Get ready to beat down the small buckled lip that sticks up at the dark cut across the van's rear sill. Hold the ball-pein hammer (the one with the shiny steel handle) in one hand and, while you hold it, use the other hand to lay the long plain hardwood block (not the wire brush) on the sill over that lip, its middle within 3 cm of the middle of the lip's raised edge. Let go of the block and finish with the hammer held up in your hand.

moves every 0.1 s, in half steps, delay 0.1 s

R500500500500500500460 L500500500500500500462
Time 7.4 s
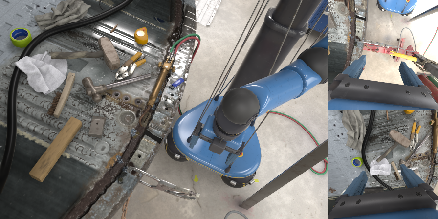C557 R434681486500600500592500460094e511642479 L559682335500600500592500460094e622637381

R511506488498504501500 L497500503500500506500
R526514470497512503500 L494504508501502515500
R541526453496520506500 L491508511502504525500
R554532440494526506500 L488508515502506533500
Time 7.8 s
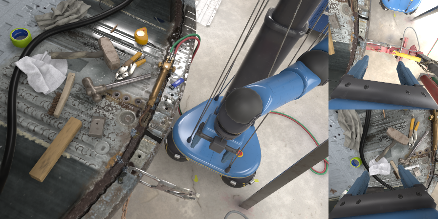C557 R437683482498600499589501454074e514646478 L558682336493600500591507459073e624640382

R561536431492530507500 L487510517502506537500
R563538429492530507500 L485510518502504537500
R561540429492530507500 L485508518502504537500
R561540429492530507500 L483506518502506537500
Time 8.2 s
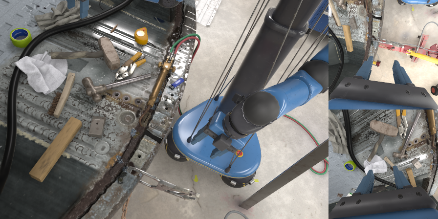C557 R451692467491599494576503435054e528662472 L554684339466594502584532456056e633653385

R559540430492530507500 L483508518502506537500
R561540429490530508500 L485508518502506537500
R560538432490530508500 L487506517502506537500
R556534435491530505500 L487504517502504537500
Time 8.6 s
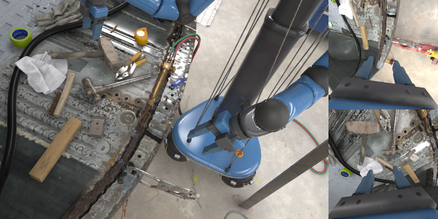C557 R464701451484598491559502419054e544673467 L551686343441581505570554452056e642662389

R548528446493524504500 L487504519502504537500
R535522461495516504500 L487504519502506539500
R520514477497510503500 L487504519502506539500
L487504519500506538500
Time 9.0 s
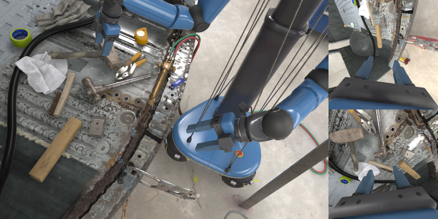C557 R473706441479597490546500411054e557679464 L548687347423563509552570451056e650670394

L487504519500506538500
L487504519502506537500
R500500500 L489504518502506537500
L491502518502504537500
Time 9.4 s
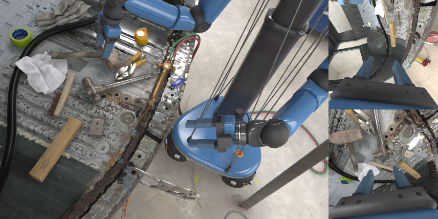C557 R473707440478597489544500410054e559679464 L545688351408536513525583450056e656674398

L492502520502504537500
L492500520502506537500
L494502519502506537500
L493502517501506535500
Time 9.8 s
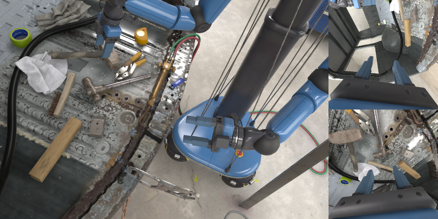C557 R474707440478597489544500410054e559679464 L543688355402509518499587450056e658675400

L494500515502504531500
L495498510501502523500
L498500507501502515500
hold
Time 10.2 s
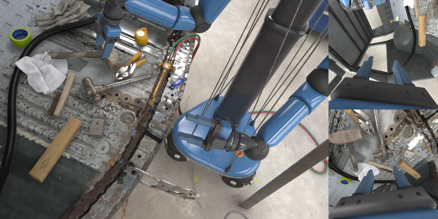C557 R473707440478597489544500410054e559679464 L542689358403488520480585451056e656674399

hold
hold
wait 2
R500506500e500508500 L500508500e501508502
R500518500e500520500 L500520500e501520502
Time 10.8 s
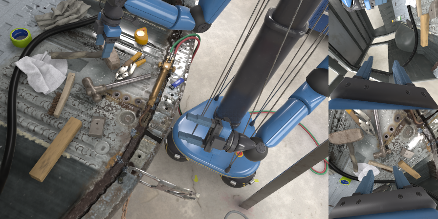C557 R474707440478597489544500410054e559679464 L542689358403487520478585452056e655674398

R502532499e500532500 L500530500e501534502
R500542500e500540500 L500540500e500540500
R500550500e503542501 L500552500e497542499
R501552502e503542501 L500552500e497540499
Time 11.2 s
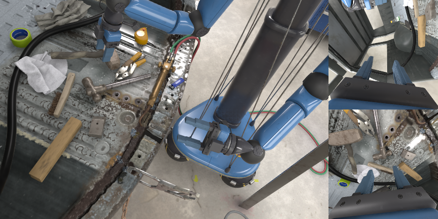C557 R474713440478597489544500410054e559686464 L542696358403487520478585452056e655680398

R501546502e500542500 L500544500e500540500
R500540500e498540501 L500540500e501542502
R500540500e498540501 L500540500e501542502
R502540499e500540500 L500540500e501542502
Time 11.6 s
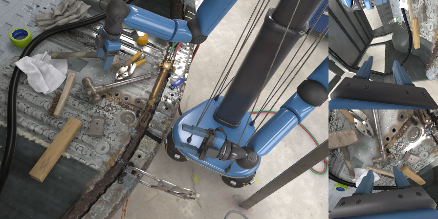C557 R473724440478597489544500410054e559695464 L542706358403487520478585452056e654689398

R502540499e500540500 L500540500e501542502
R500538500e498540501 L500540500e503542501
R500540500e498540501 L503542501e501542502
R500540500e500540500 L503542501e501542502
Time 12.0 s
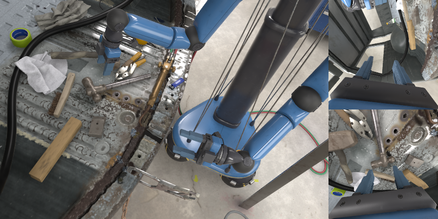C557 R474733440478597489544500410054e559705464 L542715358403487520478585452056e654698398

R501540502e498540501 L500538500e501542502
R501540502e498540501 L500538500e500542500
R500538500e497540499 L500538500e501542502
R500528500e496540499 L500530500e503544503
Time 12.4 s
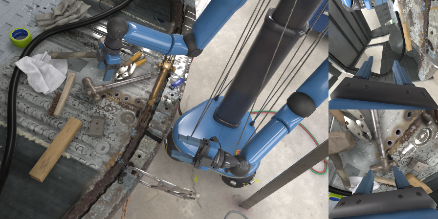C557 R474741440478597489544500410054e559714464 L542723358403487520478585452056e655707398

R500514500e496526499 L500516500e503530503
hold
hold
hold
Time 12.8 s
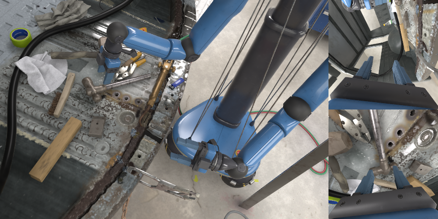C557 R473746440478597489544500410054e558719464 L542728358403487520478585452056e655714399

hold
hold
R497520499504500492500
R497542497506500485500
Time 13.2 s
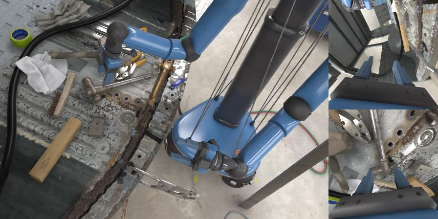C557 R473747440479597490544500410054e559719464 L542728358403487520478585452056e655713398

R494554496508500480500
R492558494510500480500
R494556496506502487500
R495548497503502495500
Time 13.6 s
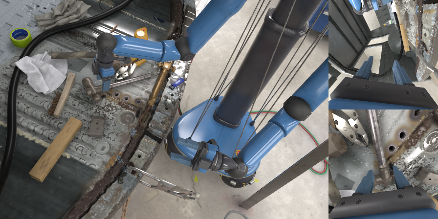C557 R472759439493600496544500410054e553717462 L542728358403487520478585452056e655713398

R497540499501500497500
R497534499
R500524500
R500512500
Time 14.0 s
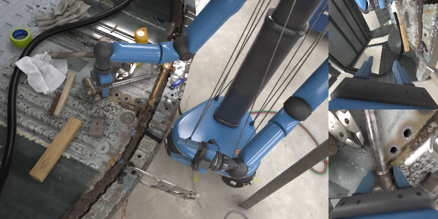C557 R471768439494600497544500410054e551716461 L542728358403487520478585452056e655713398

R500506500
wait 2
R500498500500500500460
R500500500500500500460
R500500500500500500460
hold
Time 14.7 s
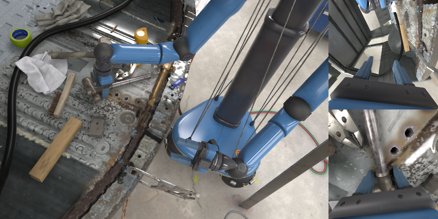C557 R471769438494600497544500410054e552716461 L542728358403487520478585452056e655713398

hold
hold
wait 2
R500500500500500500460
R500500500500500500490
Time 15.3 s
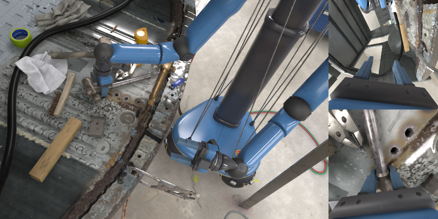C557 R471769439494600497544500410035e552716462 L542728358403487520478585452056e655713398

R500500500500500500490
R500500500500500500490
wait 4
R496472495495492504500
R494442487492486509500
R491416478489482512500
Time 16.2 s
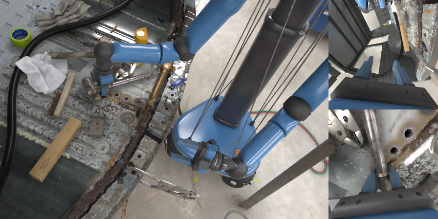C557 R471768438494600496546499411035e552716462 L542729358403487520478585452056e655713398

R500402468487480513500
R512410454487480513500
R526430439487482513500
R539450422489482512500
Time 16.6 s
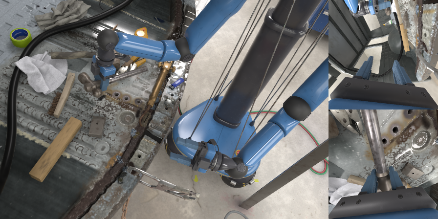C557 R471750431487598485559496419035e552716461 L541729358403487521478585452056e655713398

R548458410489482512500
R553462405489482510500
R555462406489484510500
R556462408489484510500
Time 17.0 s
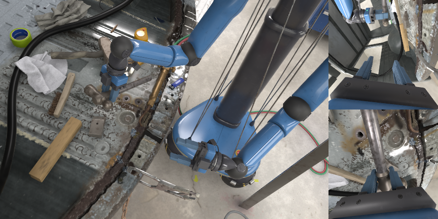C557 R482741409481595474570495429035e558718458 L541729358403487520478585452056e655713398

R556462408489482510500
R555462406490484509500
R555462406490484509500
R555462406489484510500
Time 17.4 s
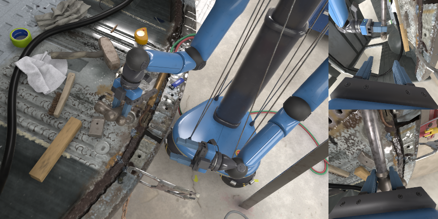C557 R494735389478591465579495439035e563719453 L542729358403487520478585452056e655713398

R554462408489484510500
R554462408489484510500
R554462408489482510500
R555462410489484510500
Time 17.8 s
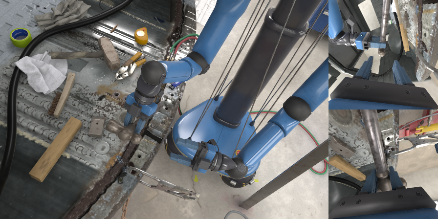C557 R506728368477586455586497449035e566718447 L542729358403487520478585452056e655713398

R550464416490486509500
R541468434492488509500
R529476455494490506500
R514484479
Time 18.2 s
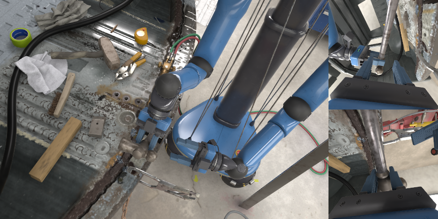C557 R516723351477582448591500459035e567716440 L542729358403487520478585452056e655713398

hold
hold
R501492504
hold
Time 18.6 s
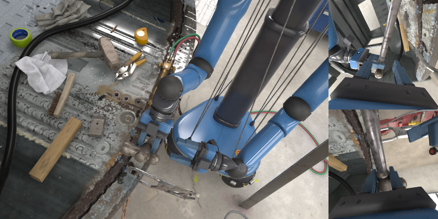C557 R517722349477581447592500460035e567716438 L542729358403487520478585452056e655713398

hold
R503490503
R503488503
hold
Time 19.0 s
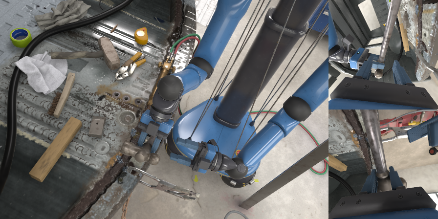C557 R517722349477582447592500460035e567716438 L542729358403487520478585452056e655713398

R503492503
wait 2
L475494506
L447490513
L432488516
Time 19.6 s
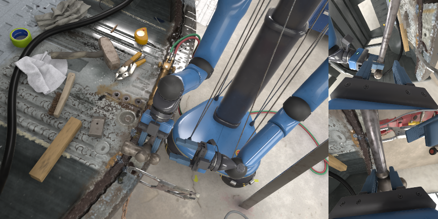C557 R517722349477581447592500460035e567716438 L541729358403487520478585452056e653712398

L430490517501498497500
L438488516
L454490513500500500460
L473494507498500501460
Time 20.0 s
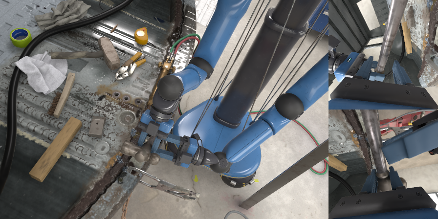C557 R517722349477582447592500460035e567716438 L524726362403487520479585452056e642705395

L487496504500500500460
hold
L501498502499500498460
L501498502497500499464
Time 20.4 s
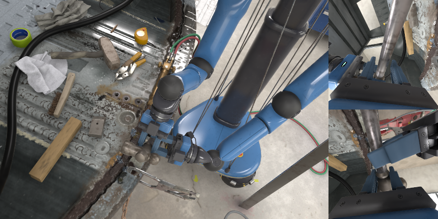C557 R517722349477582447592500460035e567716438 L520726363403487520479585452036e637701393

hold
hold
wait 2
R503494503498500501512
hold
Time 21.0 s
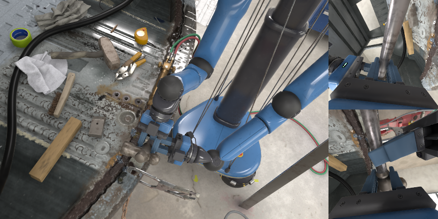C557 R517722349477582447592500460035e567716438 L520725363403487520479585451025e637701393

hold
hold
hold
L501486502497500505500
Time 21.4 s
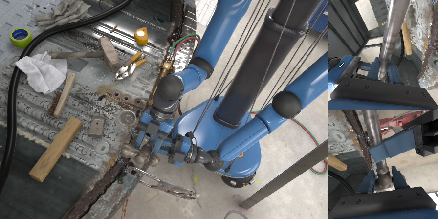C557 R517721349477581446592500460047e567716438 L520727362403489520481586453025e638701393

R506490513
R514470531
R509454547
R489448556
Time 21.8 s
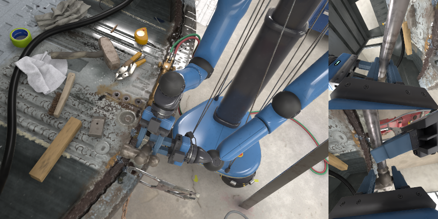C557 R518719352477581446592500460047e568716440 L520727362403489520481586453025e637701393

R458460556 L512488498
R421480547 L528488491
R401500539 L548486480
R397514534 L565480472
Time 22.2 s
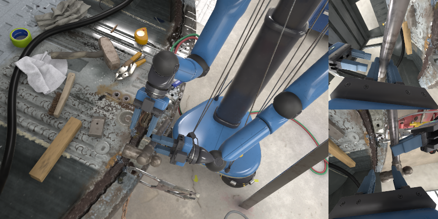C557 R509711363477581446592499460047e562715441 L523726361403489520481586453025e640704394

R401522531503500501519 L572470463496500506500
R402528528 L570456456492500507500
R402534528 L559438449488500508500
R401536526 L546428447484500509500
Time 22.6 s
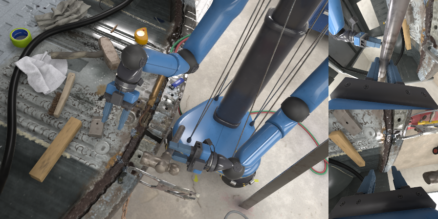C557 R489715369477582447592500460047e552712443 L535723355403489520480585452025e651710395

R399538527 L532430449483500512500
R399538527502502499500 L525436454485500511500
R402536528 L519448462486500509500
R406534527501500502500 L515460474489500506500
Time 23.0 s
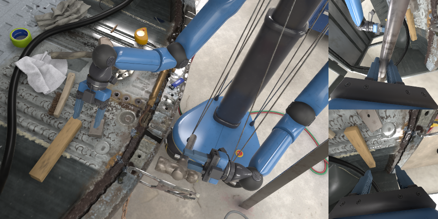C557 R467724374477582447592500460066e541706444 L545710343403486521476579444025e654709390

R419530523501500502500 L510472486493500504500
R441520518
R464510512
L503492501497500505500
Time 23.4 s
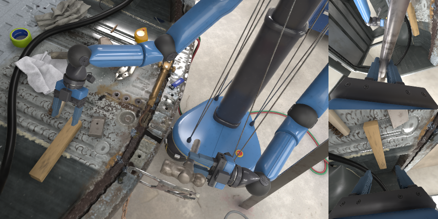C557 R446731379478582448592499460066e531698444 L547704338404486522475576440025e654708387

L503492501496500506500
R502498499
hold
hold
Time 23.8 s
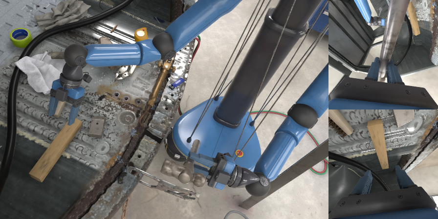C557 R444732380477582448592500460066e529697444 L547704338404484522474575439025e654708387

hold
hold
L504490505
R501496504
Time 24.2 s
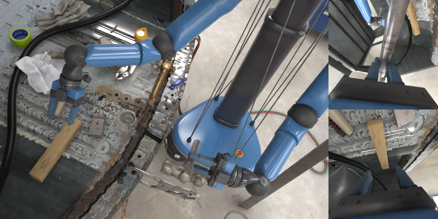C557 R444732380477582448592500460066e529697444 L547704338404485522474575439025e654708387

L502492506
L501494504497500505500
R501498502
L501492502497500503500
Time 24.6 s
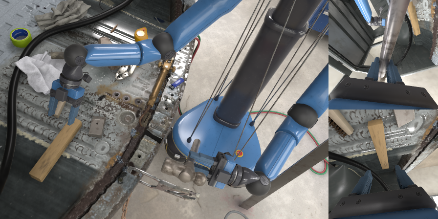C557 R444732380477582448592500460066e529697444 L547703338404484522474575439025e654708387

R503504501e499506498 L501498504e500508500
R503518501e500520500 L503514503e501522502
R503534501e500534500 L503532503e500536500
R501544502e500542500 L501540502e500540500
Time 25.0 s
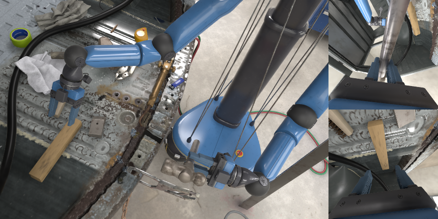C557 R444733380477582448592500460066e529699444 L547704338404484522473575439025e654710387

R501548502e500542500 L501544502e500542500
R501544502e500542500 L501538502e500540500
R503532503e500540500 L501526502e500540500
R503514503e497528499 L501510504e500532500
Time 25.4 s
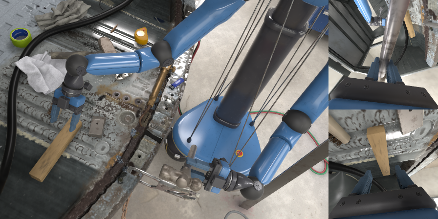C557 R444745380477582448592500460066e529708444 L547716338404484522474575439025e654719387

hold
hold
hold
hold
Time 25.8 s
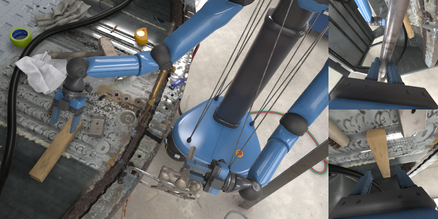C557 R444747380477582448592500460066e529712444 L547718338404484522473575439025e654723388

R497516491
R492532477
R487544468502500499500
R487548466
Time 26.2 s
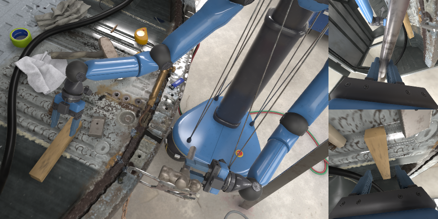C557 R443751377477582448592500460066e528711443 L547718338404484522474575439025e654723388

R487546468
R489540474
R492530482
R495524485500502500500
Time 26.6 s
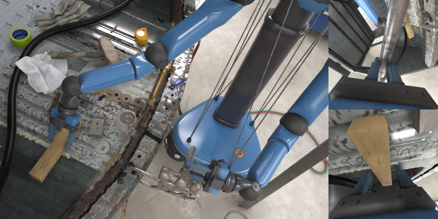C557 R440762370478583449592500460066e524703438 L547718338404484522474575439025e654723388

R496516489
R498508494
hold
hold
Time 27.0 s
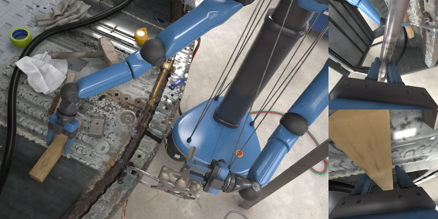C557 R439766367478583449591500459066e520696435 L547718338404484522474575439025e654723388

R501496502501500502460
R501498502500500500460
R501498502500500500460
R501496502500500500460
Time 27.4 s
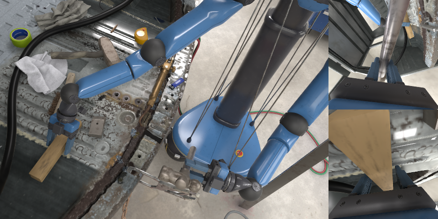C557 R439766367478583449591500459064e520696434 L547718338404484522474575439025e654723388

R503498501500500500460
R503498501500500500490
R503498501500500500490
R503498501500500500490
hold
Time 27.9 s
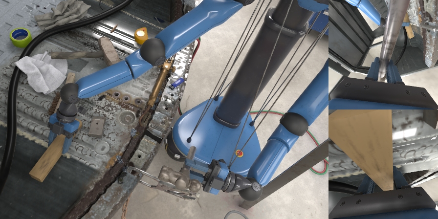C557 R439766367477583449591500459049e520696434 L547718338404484522474575439025e654723388

hold
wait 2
R503494501 L503488501
R503482501e500484500 L503478501e500484500
R501464502e497462499 L503462501e500466500
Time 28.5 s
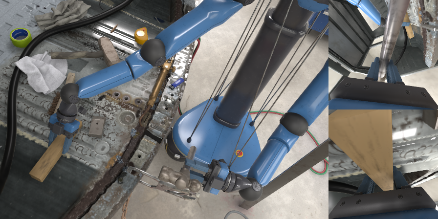C557 R439766367477583450591500459049e520696434 L547718338404484522474575439025e654723388

R498444501e500458500 L503446503e500458500
R501440504e506472504 L504440505e500460500
R503446503e506472504 L504446505e500462500
R503454503498500501500e503466503 L501452504e500460500
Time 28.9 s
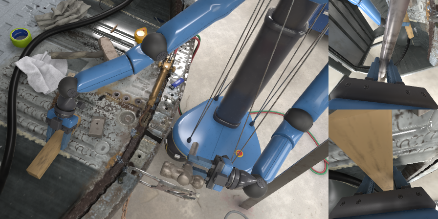C557 R439756367477583450591500459049e521689434 L547707338404484522474575439025e654715387

R501458502e501460502 L501456502e500458500
R501456502e498458501 L501454502e500458500
R501454502e500458500 L503454503e500460500
R503462501e497454499 L504460505e500460500
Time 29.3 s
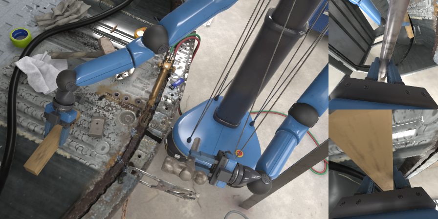C557 R439747367477583449591500459049e521681435 L547699338404484522474575439025e654706387

R503478503e495462497 L504476505e500470500
hold
hold
hold
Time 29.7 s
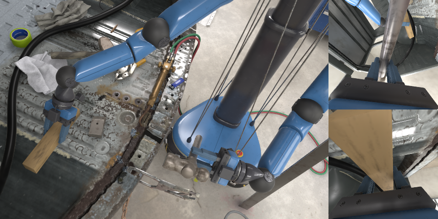C557 R439744367477583449591500459049e520673434 L547696338404484522474575439025e654700388

hold
R521492506
R540490512
R554492516498500501500
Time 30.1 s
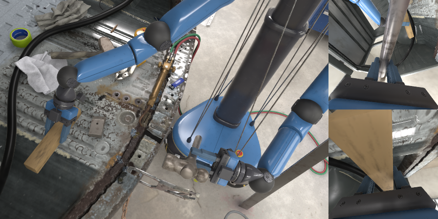C557 R442744368478583450591500459049e522677435 L547696338404484522474575439025e654700388

R567490518496500501500
R581492522496500501500
R592492524496500501500
R601490525
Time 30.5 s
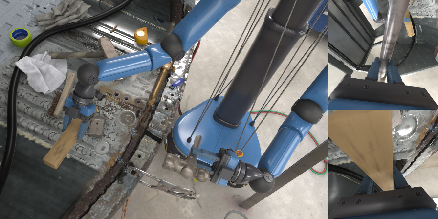C557 R454743371477582448591500459049e537695442 L547696338404484522474575439025e654700388

R606490528496500501500
R606490528
R606492526
R604492527498500501500
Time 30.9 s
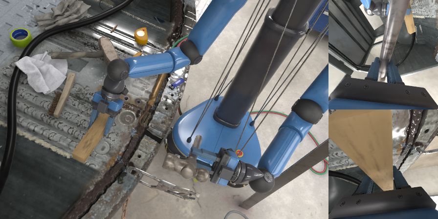C557 R479741378476581447591500459049e557709451 L547696338404484522473575439025e654700388

R604492527496500501500
R606492528496500501500
R606492528496500501500
R606492526
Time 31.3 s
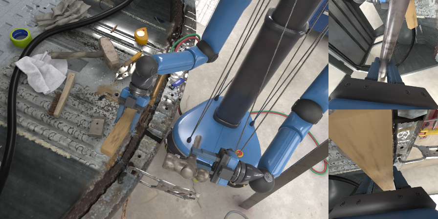C557 R502740384474580446591501458049e575715462 L547696338404484522474575439025e654700388

R604492527496500501500
R601496525
R583514523
R561538518
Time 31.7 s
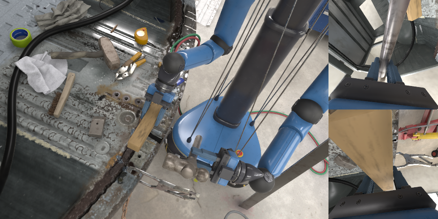C557 R523740389473579445591501458049e592717475 L547696338404484522473575439025e654700388

R535558511497500499500
R515568506
R505560503
R501544502
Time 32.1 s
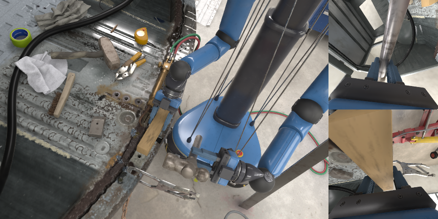C557 R530754391474579444591500458049e599716483 L547696338404484522474575439025e654700388

R501534502
R503528503
R503518503
R503508503
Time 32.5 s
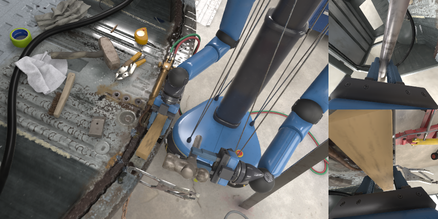C557 R530762391474579444591500458049e599716483 L547696338404484522474575439025e654700388

R501502502
hold
hold
hold
R503496501501500502525
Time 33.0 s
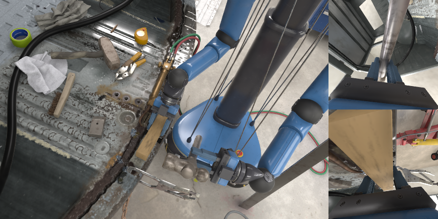C557 R529763391474579444591500458049e599716483 L547696338404484522474575439025e654700388

hold
R501496502498500501500
hold
R503500503
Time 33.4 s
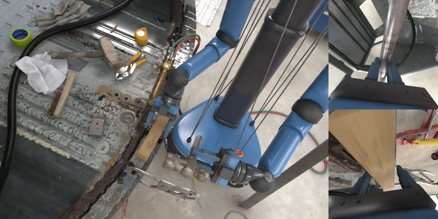C557 R529763391474578444591500458073e599716483 L547696338404484522474575439025e654700388

hold
R504490505
R505466509
R504442513
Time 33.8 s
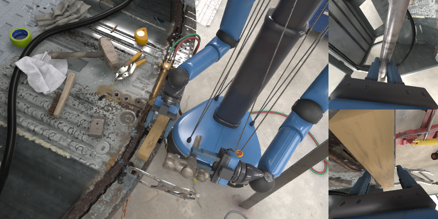C557 R530761391474578444591500458074e599715484 L547696338404484522474575439025e654700388

R504428518
R500418519
R494412519
R490418516
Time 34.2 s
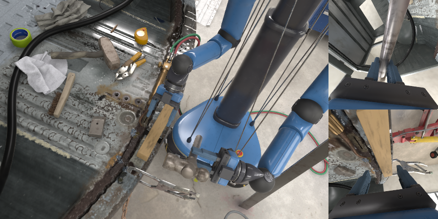C557 R530745395474578444591500458074e601715484 L548696338404484522473575439025e654700388

R491436511
R494458508
R497480505
hold
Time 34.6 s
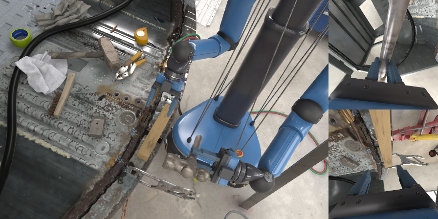C557 R528733397474578444591500458074e599716481 L547696338404484522474575439025e654700388

hold
hold
hold
hold
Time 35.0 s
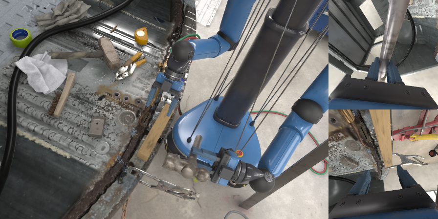C557 R528733397474578444591500458074e598716481 L547696338404484522473575439025e654700388

hold
hold
hold
hold
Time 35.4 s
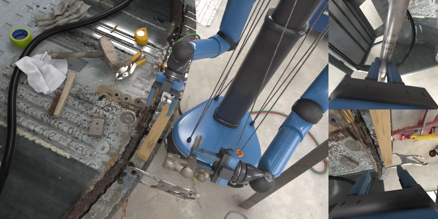C557 R528733397474578444591500458074e598716481 L547696338404484522474575439025e654700388

done
